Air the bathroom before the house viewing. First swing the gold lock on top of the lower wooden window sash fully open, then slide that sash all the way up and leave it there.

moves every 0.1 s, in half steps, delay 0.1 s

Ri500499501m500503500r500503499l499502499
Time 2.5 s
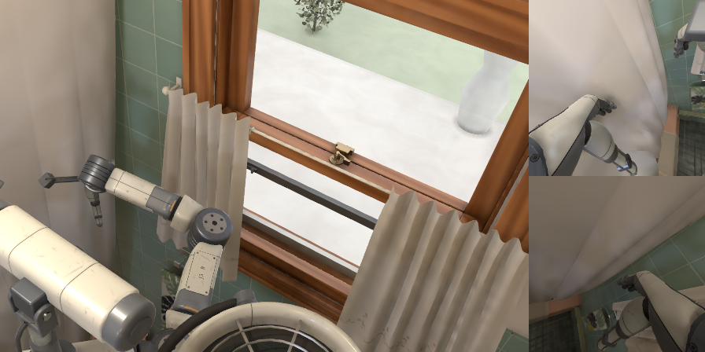C542 R425743485501600499477501597096t515488623i521606624m504606625r487607622l472604602e493712440 L370725451500600500523500403096t515512623i521394624m504394625r487393622l472396602e334710385

Rm500512498r499512496l497506496
Ri500497501m500512498r499511496
Ri500494501m500510498
hold
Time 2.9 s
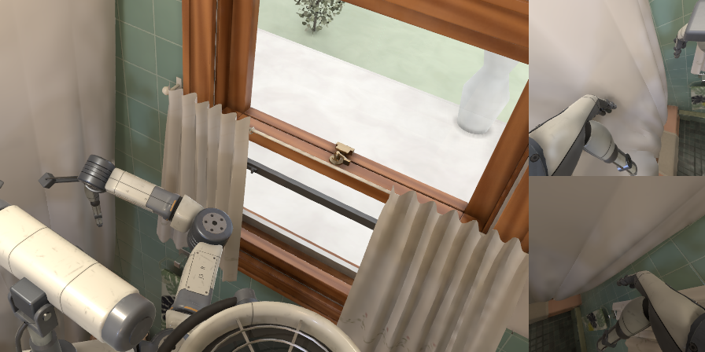C542 R425743485501600499477501597096t515488623i521602625m504618624r487618618l469609600e493712440 L370725451500600500523500403096t515512623i521394624m504394625r487393622l472396602e334710385

hold
Ri500495500
Ri500494501
Ri500494500
Ri500494500
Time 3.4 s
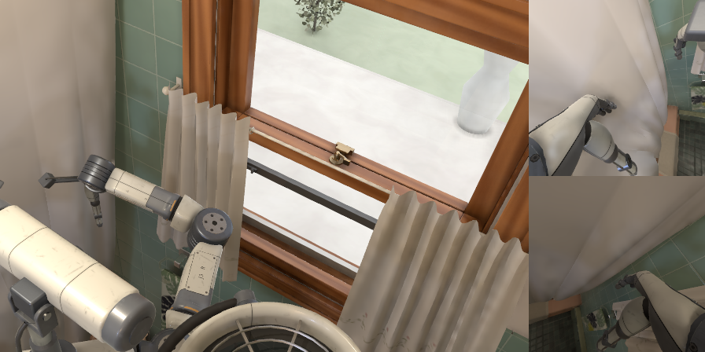C542 R425743485501600499477501597096t515488623i521592626m504620623r487618618l469609599e493712440 L370725451500600500523500403096t515512623i521394624m504394625r487393622l472396602e334710385

hold
Ri500496499
Rl500501499
hold
R517490493503504501500 L503500498
R545476484508510502500 L507502493
R574460474516516501500 L517504486
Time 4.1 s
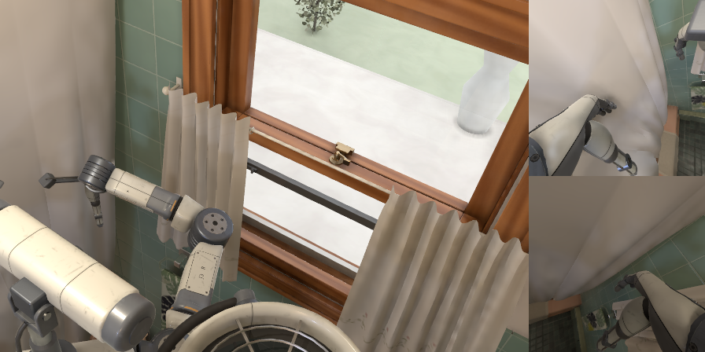C542 R427742484500600501479499598096t515488623i521587625m504620623r487618618l470607600e498711439 L370725451500600500523499403096t515512623i521394624m504394625r487393622l472396602e334710385

R593450466517520500500 L524508479
R605442462519524499500 L531510474
R614436461522528500500 L533510470
R618434463522528497500 L536510468
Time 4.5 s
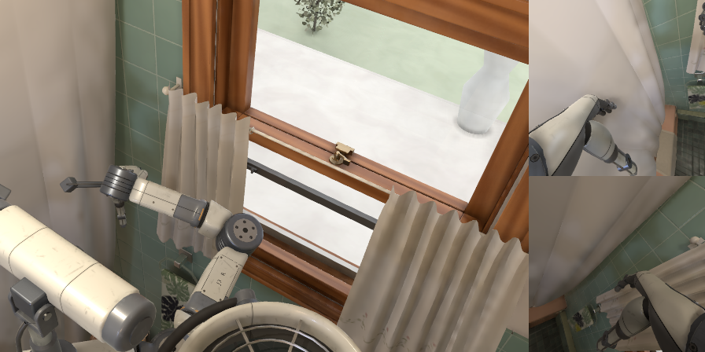C542 R448730477501599516495484599096t515488623i521587625m504620623r486618618l470607600e515708432 L376726446500600500523500403096t515512623i521394624m504394625r487393622l472396602e334710385

R620434464521528495500 L538512467e500494500
R617436466520528494500 L536510471e501484497
R609438469520526491500e557482442 L531508474e500484500
R609438471520526491500e553486442 L524508479e504490502
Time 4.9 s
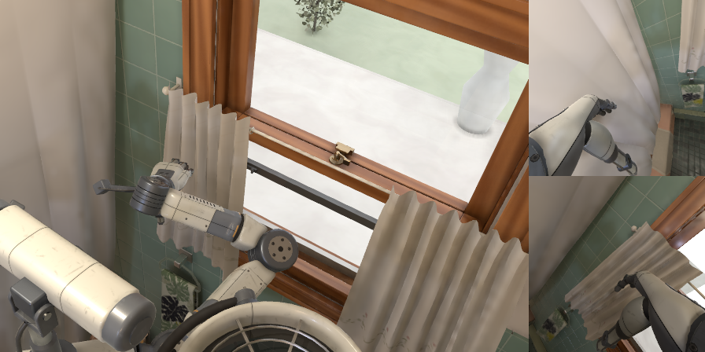C542 R474716470509595531515468593096t515488623i521587625m504620623r486618618l470607600e530704420 L383729439500600500523500403096t515512623i521394624m504394625r487393622l472396602e334708385

R604438472519524489500e543496449 L515506487
R606436474520526486500 L510504493
R602436476521526485500
R605438479519526485500e530504452
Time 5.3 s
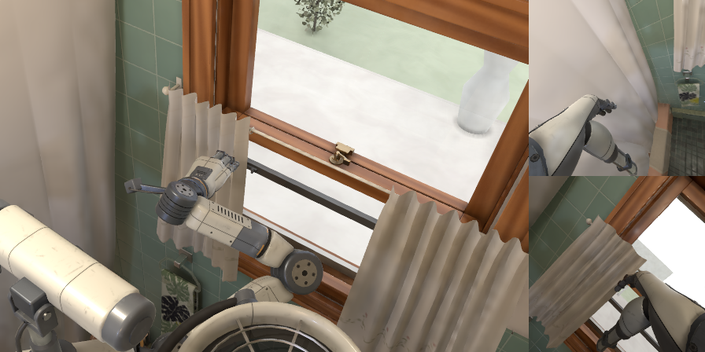C542 R497702465523587543528452583096t515488623i521587625m504620623r486618618l470607600e538704410 L387730437500600500523500403096t515512623i521394624m504394625r487393622l472396602e335707386

R606442481516526484500e529508454
R605448486510524486500e523512463
R605456491505522489500
R605464501500520490500
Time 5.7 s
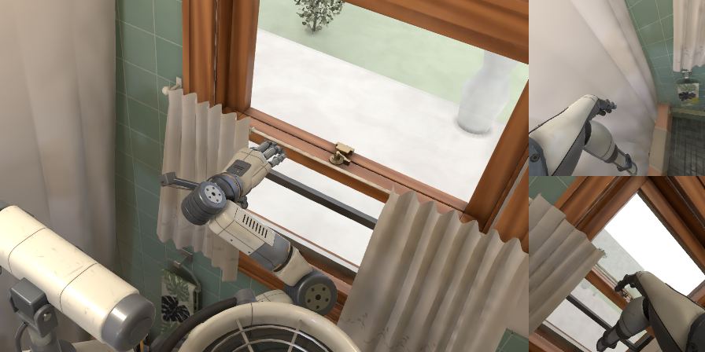C542 R521689461540580545537441572096t515488623i521587625m504620623r486618618l470607600e544707401 L387730437500600500523500403096t515512623i521394624m504394625r487393622l472396602e335708386

R609468510496520491500
R606476517493518493500
R597484525492514496500
R586494533490510500500
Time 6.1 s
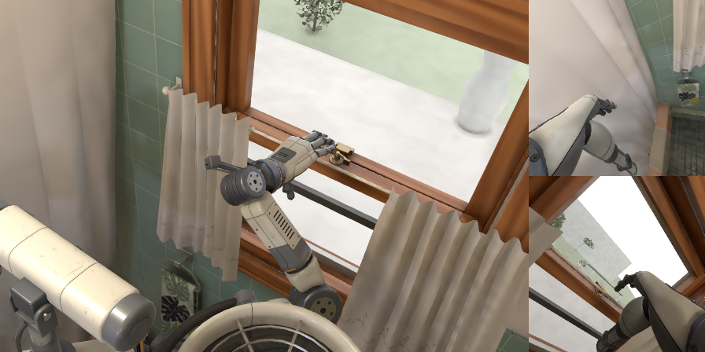C542 R545683463550579536543441568096t515488623i521587625m504620623r486618618l470607600e545709399 L387730437500600500523500403096t515512623i521394624m504394625r487393622l472396602e335708386

R572504538489508505500
R560510539487506509500
R544514536486502512500
R525512526491500508500
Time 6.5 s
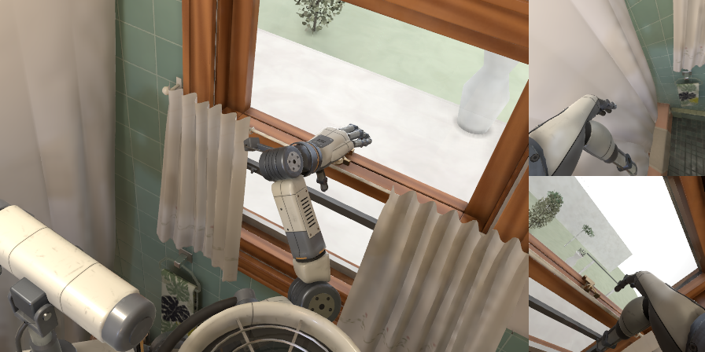C542 R560684470547585525550451571096t515488623i521587625m504620623r486618618l470607600e543707402 L387730437500600500523500403096t515512623i521394624m504394625r487393622l472396602e335708386

hold
R499500503500500500500
hold
R500500500
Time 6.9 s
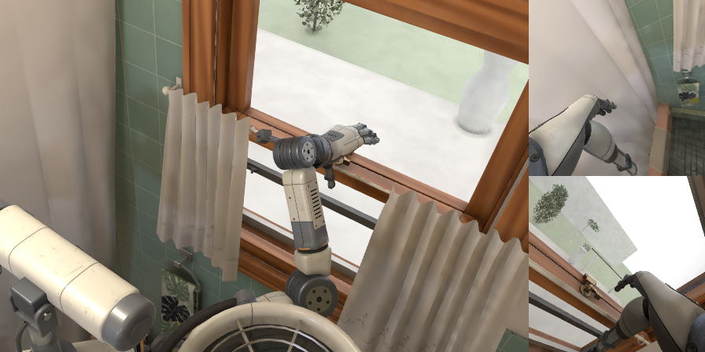C542 R562685472545587522551454573096t515488623i521587625m504620623r486618618l470607600e543706403 L387730437500600500523500403096t515512623i521394624m504394625r487393622l472396602e335708386

R503512508 L500500500
R507528522
R510540525
R509542520
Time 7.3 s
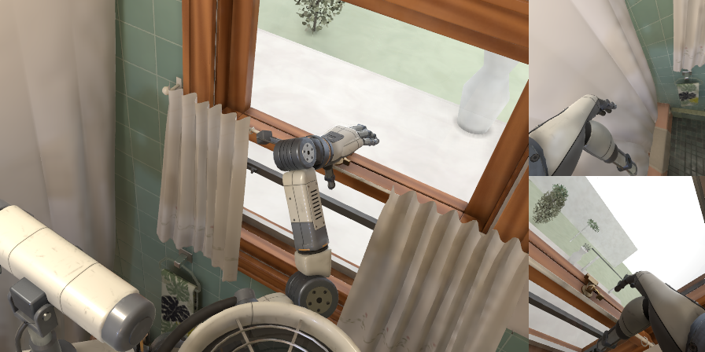C542 R563689475545586523551454573096t515488623i521587625m504620623r486618618l470607600e543708402 L386730437500600500523500403096t515512623i521394624m504394625r487393622l472396602e335708386

R506540513
R502536503
R498528497
R494518492
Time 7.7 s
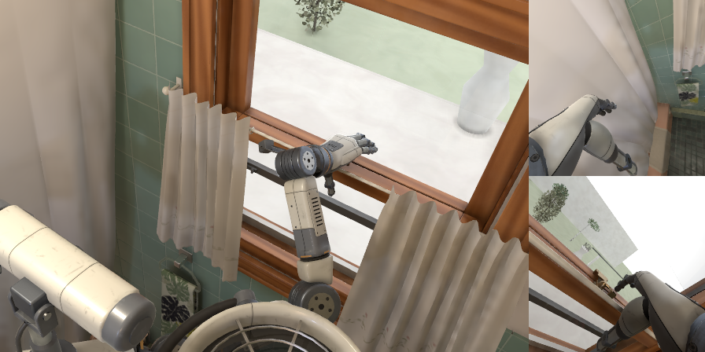C542 R564698477545586523551454572096t515488623i521587625m504620623r486618618l470607600e545712399 L386730437500600500523500403096t515512623i521394624m504394625r487393622l472396602e335708386

R488508486
R479502480
R474500479i500496501
R466496479i500487502
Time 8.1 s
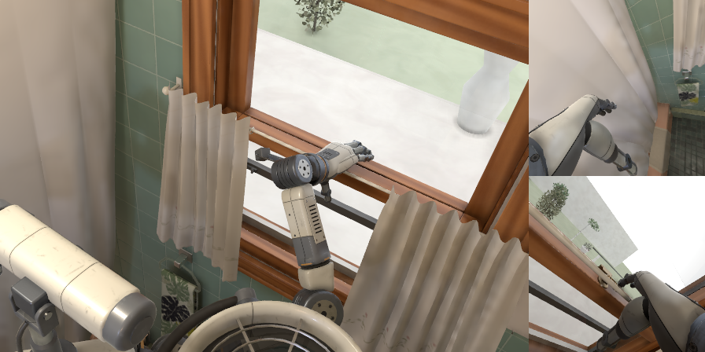C542 R562700475545586522552454572096t515488623i521597624m504620623r486618618l470607600e546713397 L387730437500600500523500403096t515512623i521394624m504394625r487393622l472396602e335708386

R457494483i500483502
R452492490
R452492497
R450494505 L493500497
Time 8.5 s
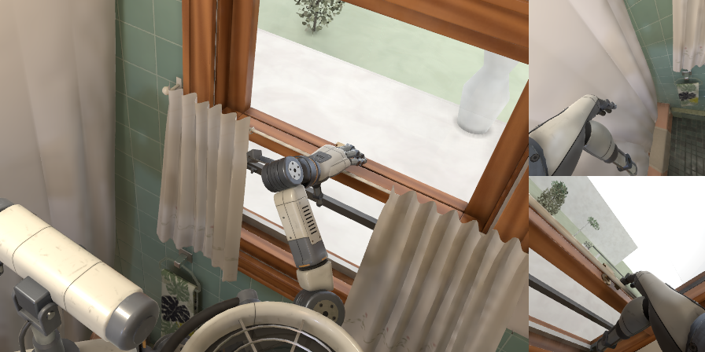C542 R557700473544587522554455571096t515488623i519600624m504620623r486618618l470607600e545712398 L387730437500600500523500403096t515512623i521394624m504394625r487393622l472396602e335708386

R450494512
R449494518
R452496526
R455496533i506485502e490484517
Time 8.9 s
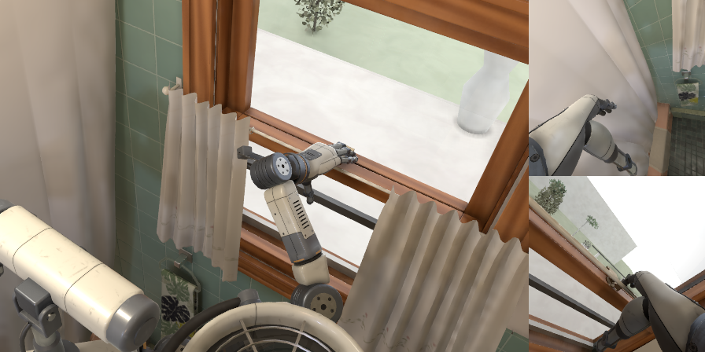C542 R553700474544587521555455570096t515488623i515597624m504620623r486618618l470607600e544710402 L388729436500600500523500403096t515512623i521394624m504394625r487393622l472396602e335708386

R461496542
R468498546
R475500549
R482504551498488494500
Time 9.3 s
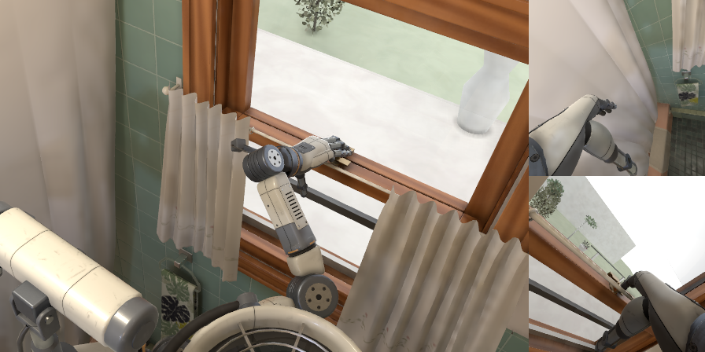C542 R551698479545587522556454569096t515488623i512585625m504620623r486618618l470608600e542708405 L387729435500600500523500403096t515512623i521394624m504394625r487393622l472396602e335707386

R486508553502488492500
R488512554502488489500
R492514552504490488500
R495518549505492489500
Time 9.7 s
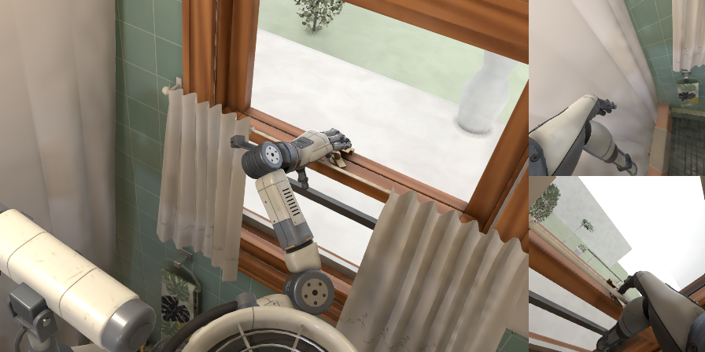C542 R551697484550583526552447567094t515488623i515572624m504620623r486618618l470608600e541708406 L387729435500600500523500403096t515512623i521394624m504394625r487393622l472396602e335708386

R500518539502494492500
R502514528499494496500
hold
hold
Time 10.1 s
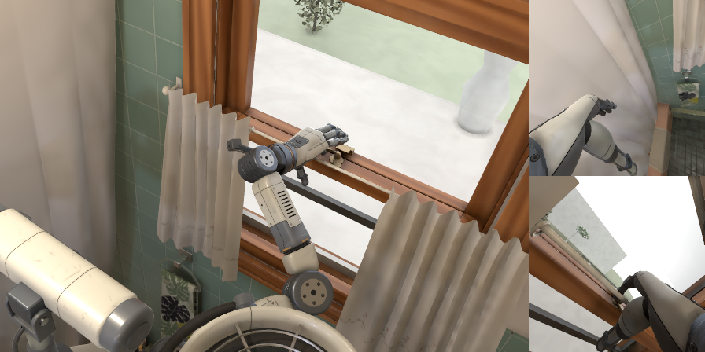C542 R551697486553579531548442565091t515488623i518567624m504620623r486618618l470608600e542709405 L386729435501600500523500403096t515512623i521394624m504394625r487393622l472396602e335708386

R499514523
R493512507494494502500
R489506488
R489492476494496502500
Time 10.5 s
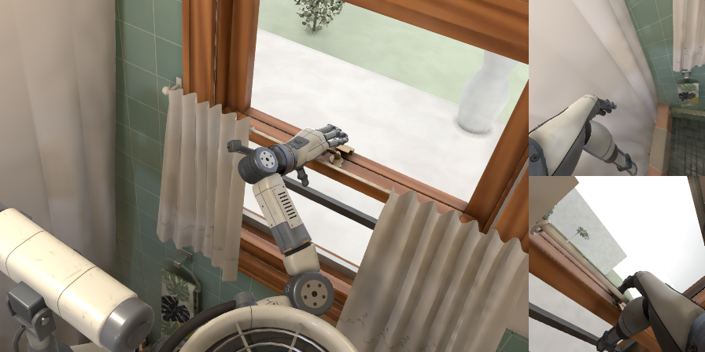C542 R550698485553579531548443567094t515488623i518573625m504620623r486618618l470608600e543710404 L387729436500600500523500403096t515512623i521394624m504394625r487393622l472396602e335708386

R489472466497496502500
R496454459499496503500
R503446459502496503500
R508450463505492504500
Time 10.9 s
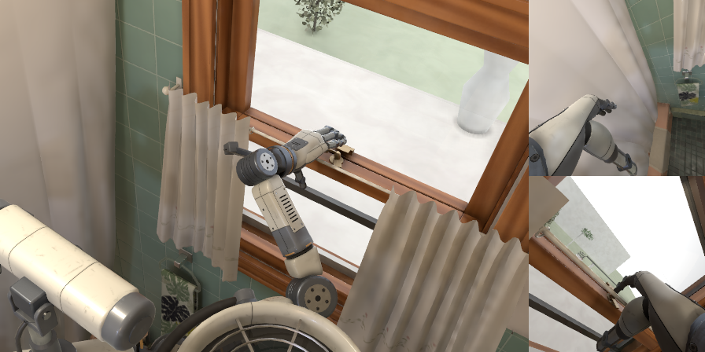C542 R549691478550581531547444569096t515488623i521582626m504620623r486618618l470608600e543709402 L386730437501600500523500403096t515512623i521394624m504394625r487393622l472396602e335707386

R509462467507488503500
R507478478
hold
hold
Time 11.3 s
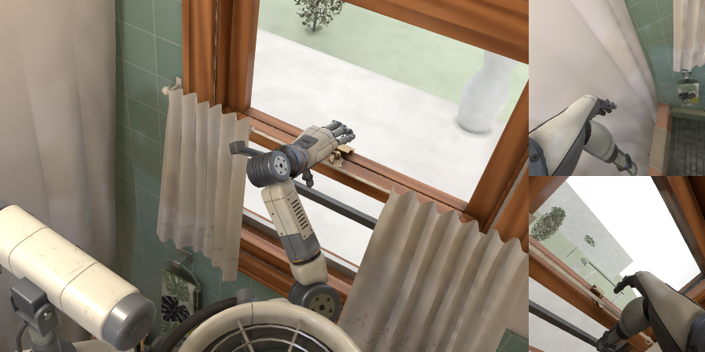C542 R550684472547580537544443569096t515488623i521582626m504620623r486618618l470608600e544709400 L387730437500600500523500403096t515512623i521394624m504394625r487393622l472396602e335707386

R499500503
hold
Rt511508503i502511499m500503499
Rt540533500i505531494m501513495r498506497l498504497
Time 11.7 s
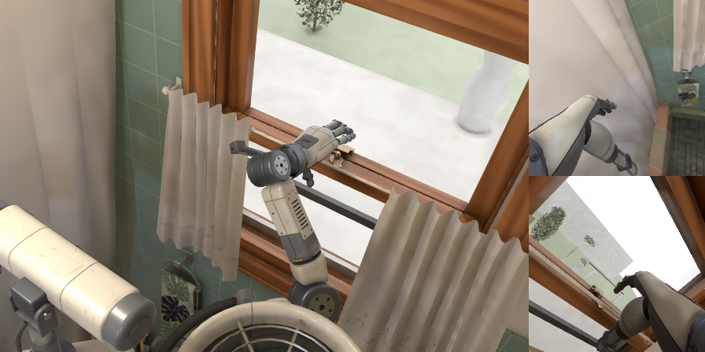C542 R550684472547580537544443569096t515488623i521582626m504620623r486618618l470608600e544709400 L387730437500600500523500403096t515512623i521394624m504394625r487393622l472396602e335708386

Rt556566484i509548483m501526486r495517490l493507494
Rt543584466i510548474m502528481r493523483l488510491
Rt517569464i508530478m501523480r493522481l484514484
Rt498541476i504514486m501513487r495514485l487511487
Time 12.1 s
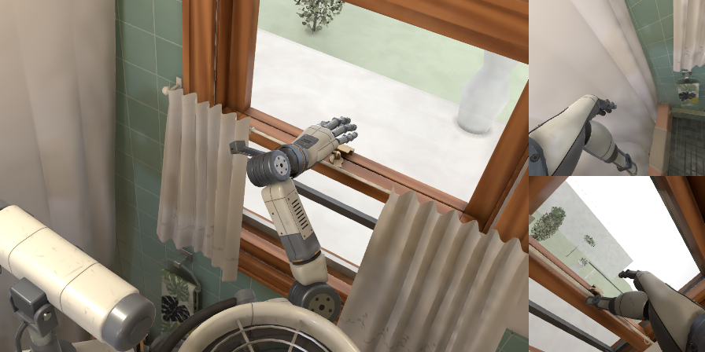C542 R550684472547580537544443569067t575560604i531635606m505648608r481638605l461615595e544709400 L386730437500600500523500403096t515512623i521394624m504394625r487393622l472396602e335708386

Ri502508490l492506490
Rt496506497l497502496
R495502496504500502500t498503498i500496504m500495506r500497503l500496504
R468502481517502515500i500496505l501495506
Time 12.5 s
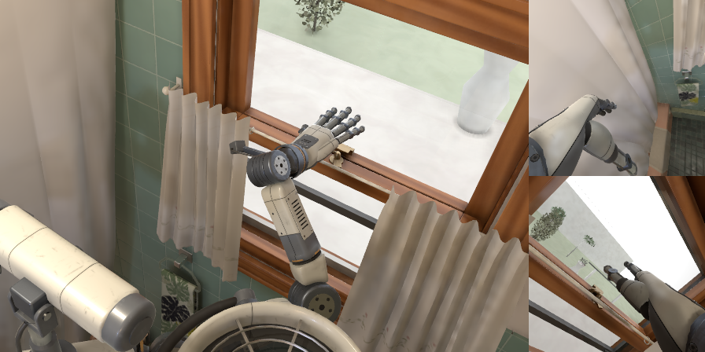C542 R550684472547580537544442569049t569587588i534646594m506656599r477646596l451623583e544709400 L387730437500600500523500403096t515512623i521394624m504394625r487393622l472396602e335708386

R439502467536504531500i500495505m500497503l501495506
R425500462546508546500i499495505m500500499r500501499l501495505
R426500466551510557500m500501499r500501499l501495505
R437504475552510566500i499494506l501495504
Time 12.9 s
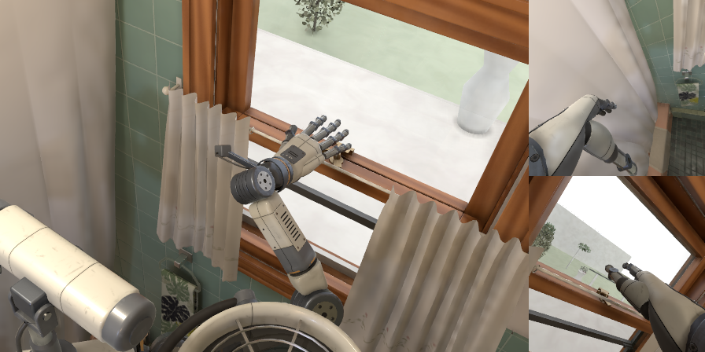C542 R536684466529577558562439550041t569588587i533638602m506649608r478641602l453616590e546711397 L386730437500600500523500403096t515512623i521394624m504394625r487393622l472396602e335707386

R447512483551510571500i499494505m500501498l501495504
R458516488551512579500i499494505l501495504
R466520492555514584500i499494505r500499500l502492506
R476520500552516583500i499491506m500506493r499504495l502492506
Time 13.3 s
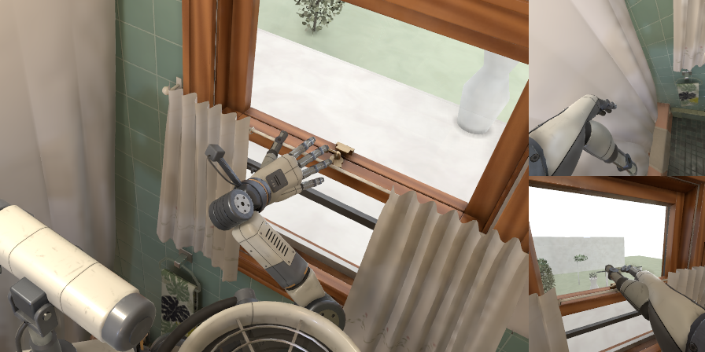C542 R524686464498554584592468523037t569588587i532631608m506647609r478641602l454610596e547714394 L387730437500600500523500403096t515512623i521394624m504394625r487393622l472396602e335708386

R486518507549514583500i499491506l503491505
R498518511547514582500i499490506m500507492l502492504
R506520513543514584500i499489505m500505493r500505494l502492503
R512524514539514585500i499490504m500505494r500504495l502491503
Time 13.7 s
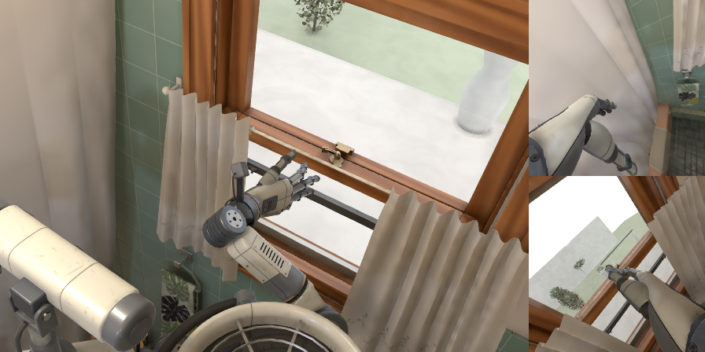C542 R521689466488514598597523509033t569588587i531620616m506652604r477643599l457599602e549717389 L386730437500600500523500403096t515512623i521394624m504394625r487393622l472396602e335708386

R516526516539518585500i498490504m500504494r500504495l502491503e504516488
R524530520538524588500i500499501m500503496l500499501e501514494 Le499504503
R529534528539528592500t498501500i499495502m500499501r500499501l501497501e500508500
R538538537540530594500t497502499i499492502m500496504r501495506l502494501
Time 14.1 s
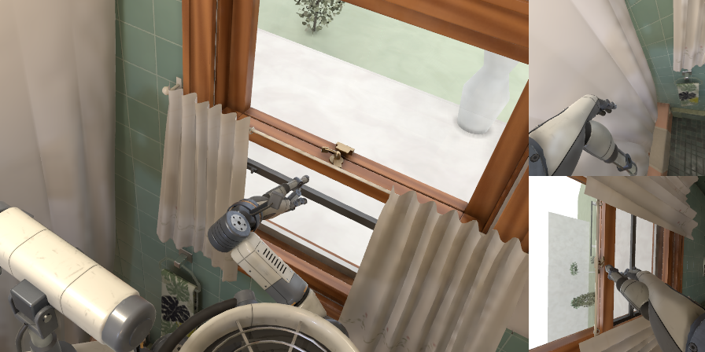C542 R526694470505481598565575511030t569588587i529611619m506654601r477648594l459592605e549720388 L386729437500600500523500403096t515512623i521394624m504394625r487393622l472396602e335708386

R545546544535532590500t497502499i498488503m500494506r501493508l503491502
R547536548526524567500t496503499i498489503m500496504r501492509l503492502
R542524551518516541500t495503499i498489502m500496503r501491508l503492501
R537514547510508522500t496503499i499489501m500497502r501491508l502493500
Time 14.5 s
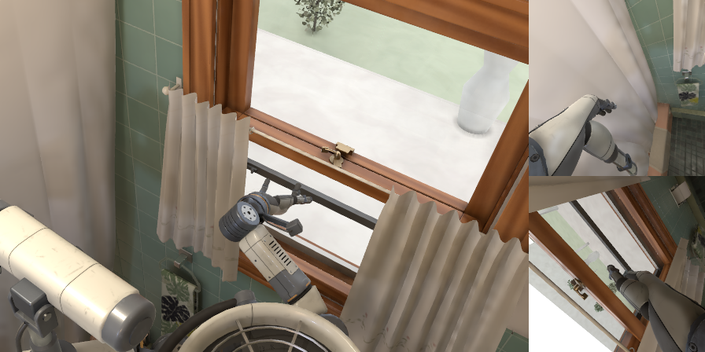C542 R537701480539471587519595524016t565591585i527598623m506645611r478639604l462583607e549719389 L386730437500600500523500403096t515512623i521394624m504394625r487393622l472396602e335708386

R530506540504504509500t497502499i499490500m500497502r501492506l502493500
R521500531t498501499i499490500m500498501r501489508l502493500
R512498521i499490500m500498500r501489507l502493500
R507498510i499490499m500499500r501489507l502493499
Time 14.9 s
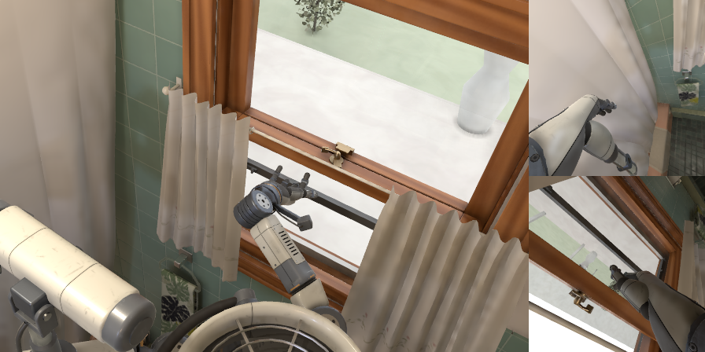C542 R543703488544471585513596526003t560593584i526585623m506637618r480627613l465573607e548718392 L387730437500600500523500403096t515512623i521394624m504394625r487393622l472396602e335708386

R502498503t499500499i499491499m500499500r501489505l501494499
Ri499492499m500500499r501490504l501494499
Rt507496502i503524499m500492503r502486504l494519500
R500498500i503525499m500480506l494521500
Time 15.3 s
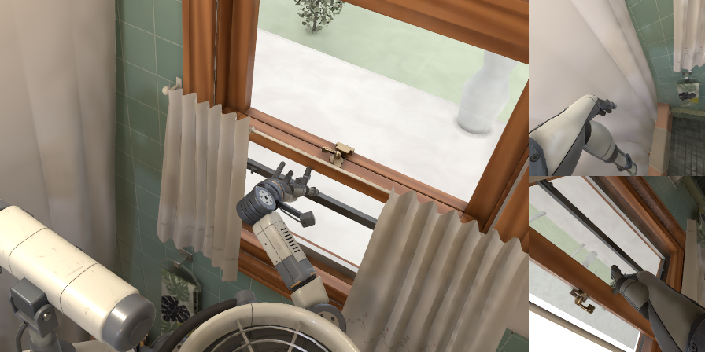C542 R544703488543471585514596526000t559593583i525575622m506632622r481613620l466566606e548718392 L386730437500600500523500403096t515512623i521394624m504394625r487393622l472396602e335708386

R502490503i503524498m500481506r501493502l494520499
R505480507503500501500t504497501i501511498m500487503
R502470506504500499500
R501464502505500497500
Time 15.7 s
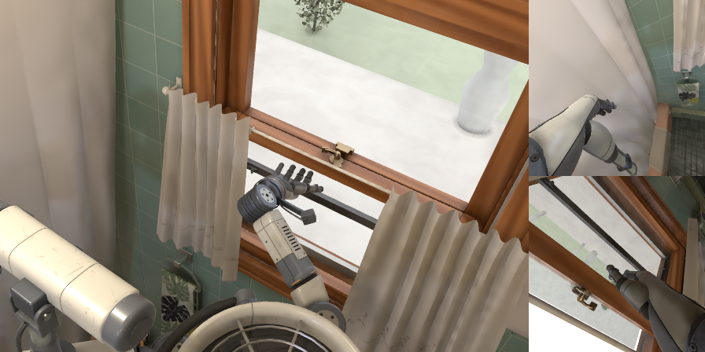C542 R544700489543470585514595527004t568589586i528604621m506612628r482605622l460589606e547717393 L387730437500600500523500403096t515512623i521394624m504394625r487393622l472396602e335708386

R498450497510500493500
R498434494516500491500i500495502r500495502
R497424492523500491500i500489504m500494502r501490503
R497428492523500491500i500485505m500490503r501486504
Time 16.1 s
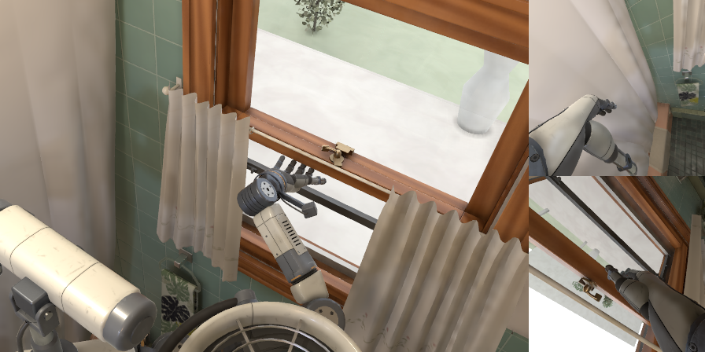C542 R544692489542466584516594530015t569588586i528615617m505619626r482614619l460589606e547716394 L387730437500600500523500403096t515512623i521394624m504394625r487393622l472396602e335708386

R498448494519500492500i500483505m500488504r501484505
Ri500482505m500488504r501483505
Ri500483504m500489503r501484504
Ri500485503m500491502r501486503
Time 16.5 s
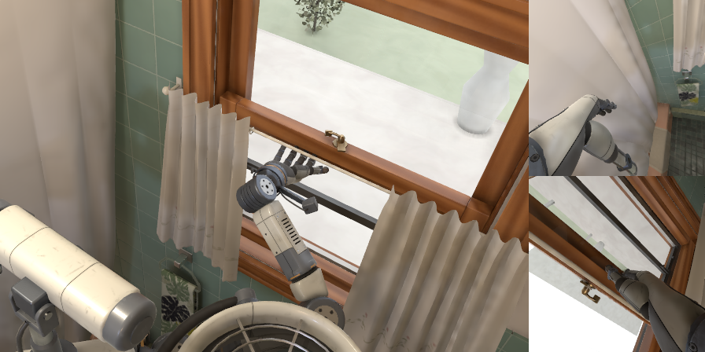C542 R543686488541459582519591536007t569588586i529608620m506612628r482607622l460589606e547716395 L387730437500600500523500403096t515512623i521394624m504394625r487393622l472396602e335708386

Rr501487503
Ri499487503
hold
Rm500496501r501489502
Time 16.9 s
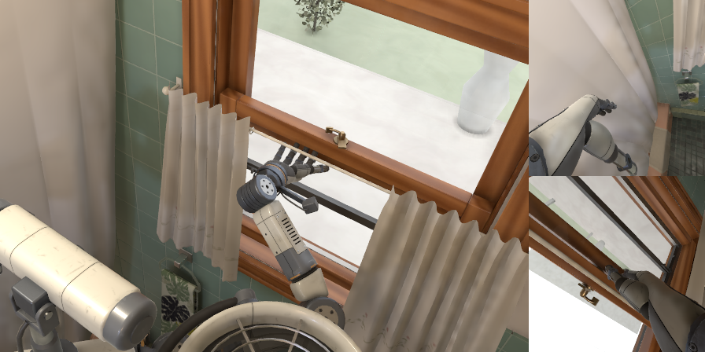C542 R543685488541458581519591537004t569588586i529604621m506609629r482604623l460589606e547716395 L387730437500600500523500403096t515512623i521394624m504394625r487393622l472396602e335708386

hold
R499490498m500497500r501490502
R493496490500500500500i500490502m500498500
R484510472495500503500r501491502
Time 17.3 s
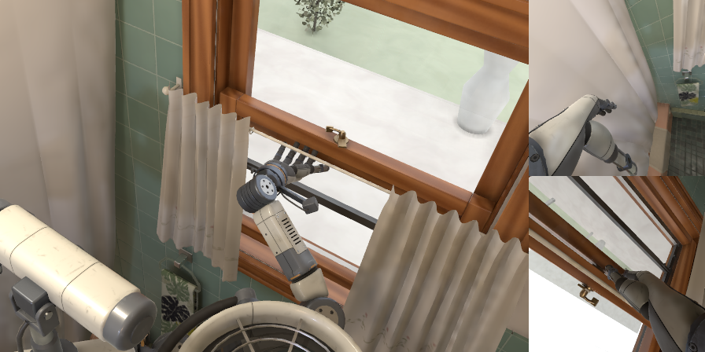C542 R543685488541458581519591538003t569588586i529603622m506608629r482603623l460589606e547716395 L387730437500600500523500403096t515512623i521394624m504394625r487393622l472396602e335708386

R476536461487500506500i499491502m500499500r501496501
R475572464475502513500i500503499m500501500r500506499
R484596477470502516500i500509498m500503500r499509498
R493612493471500515500i500509498m500504499r499508498
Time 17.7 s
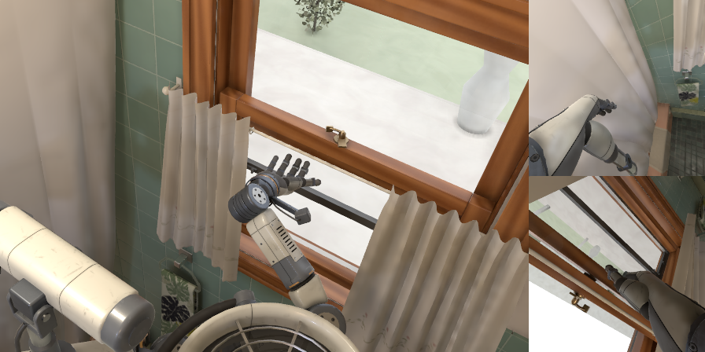C542 R538695480543471585513596526000t569588586i528596623m506608629r483598624l460589606e548718391 L386730436501600500523500403096t515512623i521394624m504394625r487393622l472396602e335708386

R499624503473500514500i500506499
R502632506475500513500
R503634508478500510500e503518483 Le498500501
R504638509480500509500
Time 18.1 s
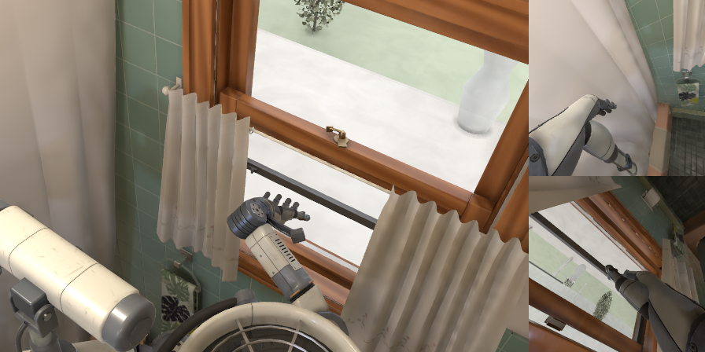C542 R538723481545492589504600507005t569588586i528604621m506611628r482604623l460589606e549721387 L386730437501600500523500403096t515512623i521394624m504394625r487393622l472396602e335708386

R505642511482500510500
R505650511482498510500
R505646511484498509500
R505640511486500507500
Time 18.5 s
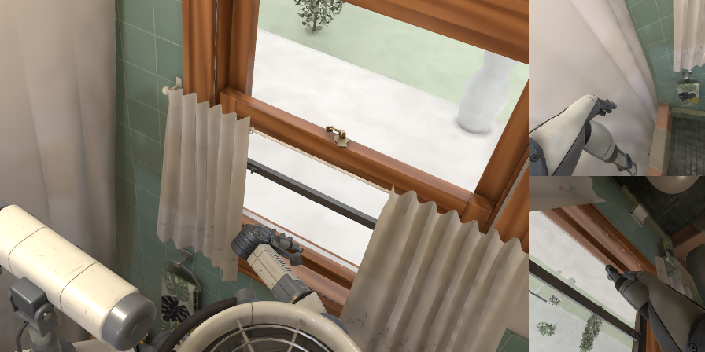C542 R539755483545506589497600495005t569588586i529604621m506611628r482604623l460589606e549721388 L387730437500600500523500403096t515512623i521394624m504394625r487393622l472396602e335708386

R506628513487500506500
R510616518
R515592526
R524566539
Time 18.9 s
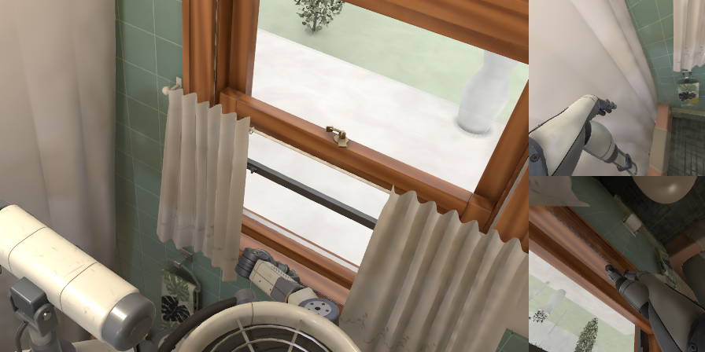C542 R542782487545513588494599488005t569588586i529604621m506611628r482604623l460589606e546721399 L386730437500600500523500403096t515512623i521394624m504394625r487393622l472396602e335708386

R529538550
R533516555
R528504544
R512500521
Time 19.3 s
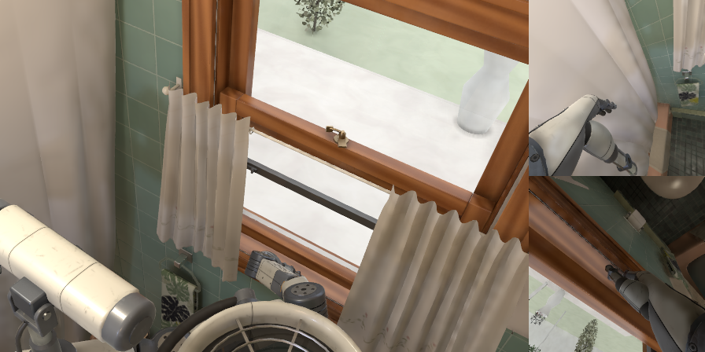C542 R548790497545513588494599488005t569588586i529604621m506611628r482604623l460589606e541722407 L387730437500600500523500403096t515512623i521394624m504394625r487393622l472396602e335708386

hold
R500498500
hold
hold
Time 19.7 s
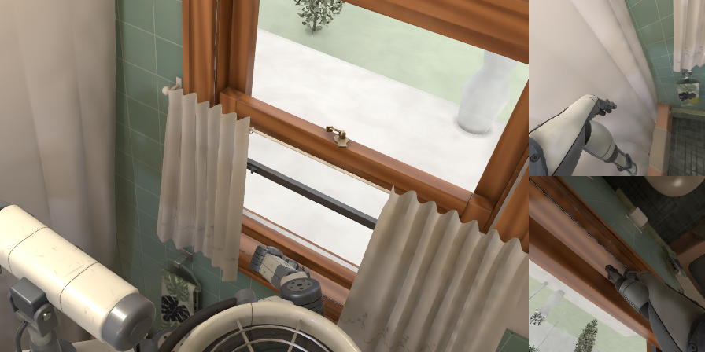C542 R549790499545514588494599488005t569588586i529604621m506611628r482604623l460589606e541722408 L386730437500600500523500403096t515512623i521394624m504394625r487393622l472396602e335708386

R500484500
R500466500
R500452500502500499500
R500442500503500498500
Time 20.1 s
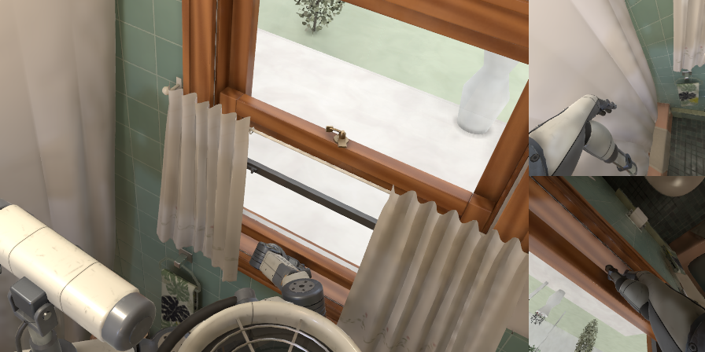C542 R549786498545514588494599487005t569588586i529604621m506611628r482604623l459593605e543721405 L387730437500600500523500403096t515512623i521394624m504394625r487393622l472396602e335708386

R501428502508500497500l501495501
R501412502511500495500l501496500
R500392500515500494500i500490503m500498501r501491503l501495501
R499382498517502493500i500488504m500497502r501489503l501495501
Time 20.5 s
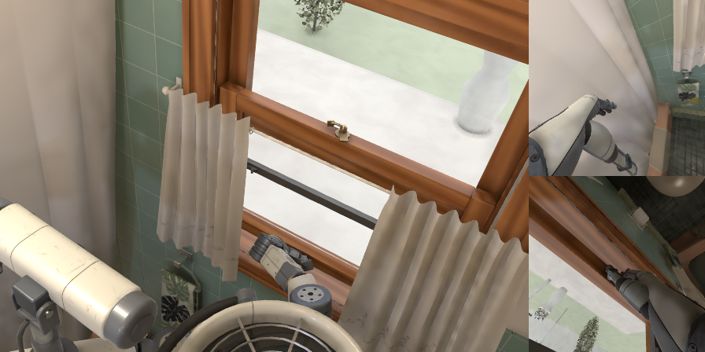C542 R549773498545510589496600491011t569588586i528613618m505614627r481612620l459591605e545720399 L387730437500600500523499403096t515512623i521394624m504394625r487393622l472396602e335708386

R499380498517502493500i500486504m500496502r502487504l501495501
R499378498517500493500i500485504r502486504
R499376498519500492500i500484504m500495501r502485504l502496501
R499376496520500491500i500483504m500495501r502484504
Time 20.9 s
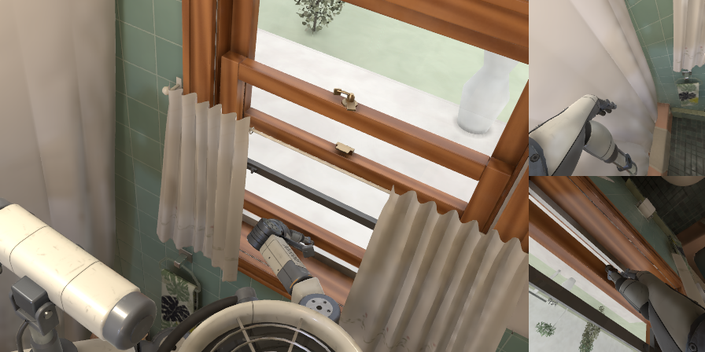C542 R548751496545500589501600500010t569588586i528611619m505613628r482611620l460588605e547719394 L387730437500600500523500403096t515512623i521394624m504394625r487393622l472396602e335708386

R499382496522500490500i500482504r502483504
R499388496522500493500i500482505m500496501r502482504l500501500
R499400496520500491500i500481505r502482504l499503500
R499410496520500491500i500481504r502482504
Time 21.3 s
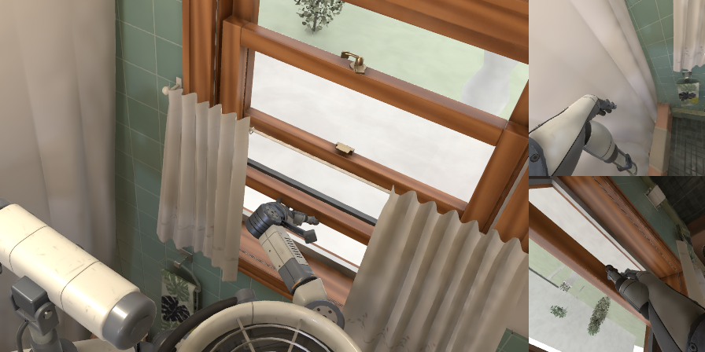C542 R547731495545488589505599510007t569588586i529608620m505611628r482608621l461586606e548719392 L387730437500600500523500403096t515512623i521394624m504394625r487393622l472396602e335708386

R501420497517502493500r502482503
R501430497515502494500i499483503r502483503
R500442500513500494500i499484503m500501500
R502450499m500502499
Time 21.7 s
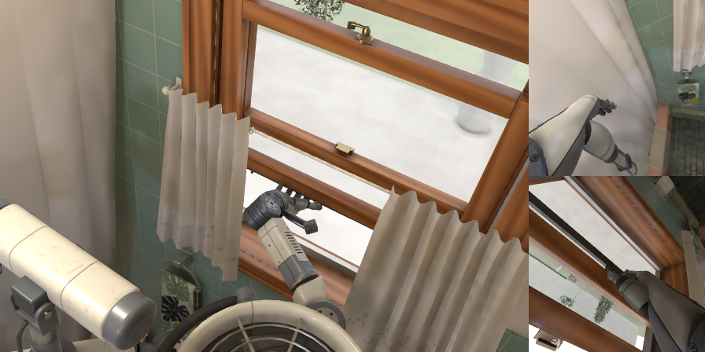C542 R547719494544480587509598517003t569588586i529603621m505608629r482603623l460589606e548718392 L387730437500600500523500403096t515512623i521394624m504394625r487393622l472396602e335708386

R503456501509500496500m500503499
R501464502i499487502
R500464500m500501500
Rr502485503
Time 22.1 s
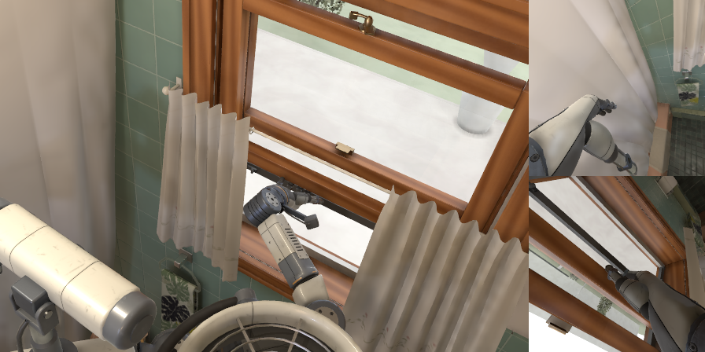C542 R547715494544480587510598517006t569588586i529605621m505611628r482605622l460589606e548718393 L387730437500600500523500403096t515512623i521394624m504394625r487393622l472396602e335708386

hold
hold
R500500500508500497500i502507498m500525489r499510498l494521490
R497526492506500498500i506528486m500538478r498525488l493527485
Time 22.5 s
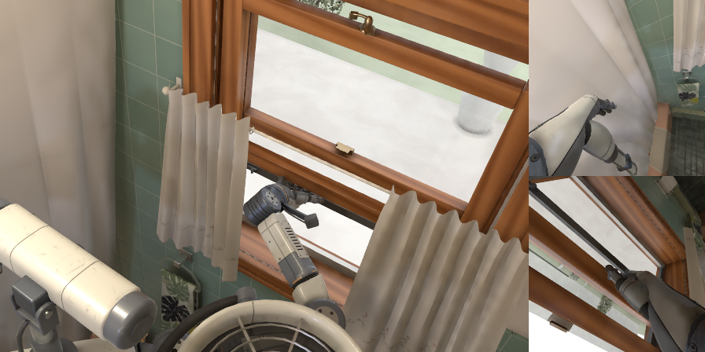C542 R547715494544479587510598519009t569588586i529606621m505616627r482606622l459593605e548718392 L387730437500600500523500403096t515512623i521394624m504394625r487393622l472396602e335708386

R481540469501500502500i507540473m500541471r496537477l493527482
R464540444495500503500i504531475r497529478l496515487
R452522426492500503500r497517483l497510489
R446506414492500503500i499504494r499508491
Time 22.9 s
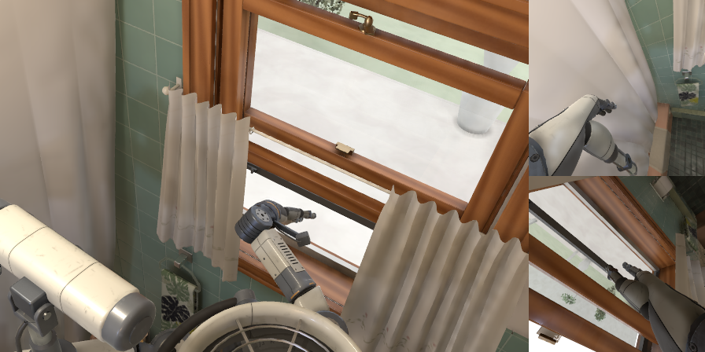C542 R540722483544481588509598517048t569588586i535644596m505656599r478643600l451621585e549720386 L387730437500600500523500403096t515512623i521394624m504394625r487393622l472396602e335708386

R447496415493500505500r499505494
R458494432493500505500
R476496461
hold
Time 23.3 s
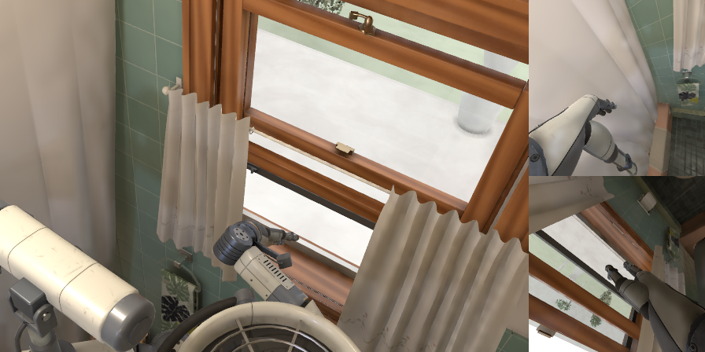C542 R531722469544486589506599512048t569588586i534643597m505657598r477647594l450624582e550721381 L386730437500600500523500403096t515512623i521394624m504394625r487393622l472396602e335708386

R500500500
hold
hold
hold
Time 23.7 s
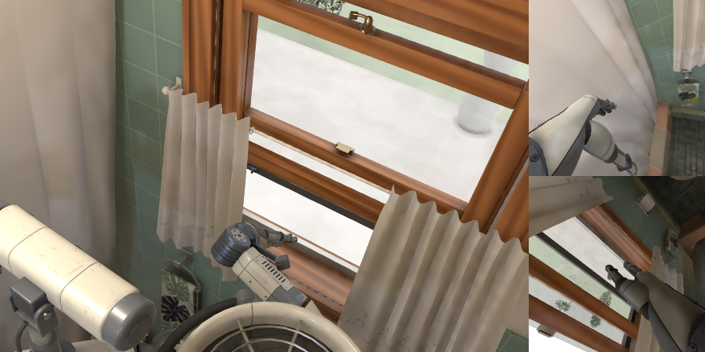C542 R531722469545486588506599512048t569588586i534643597m505657598r477647595l450624582e550721381 L386730437500600500523500403096t515512623i521394624m504394625r487393622l472396602e335708386

hold
hold
hold
hold
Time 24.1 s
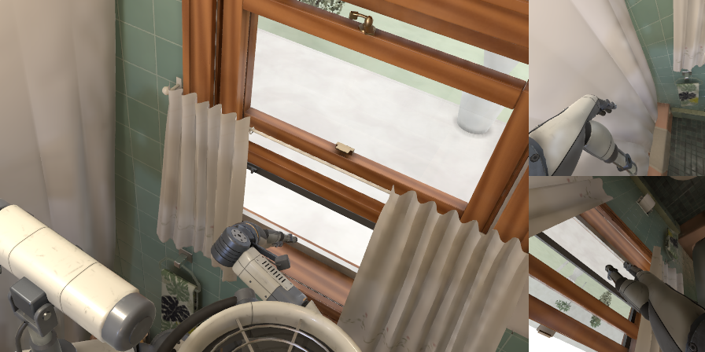C542 R531722469545486588506599512048t569588586i534643597m505657598r477647595l450624582e550721381 L386730437500600500523500403096t515512623i521394624m504394625r487393622l472396602e335708386

done
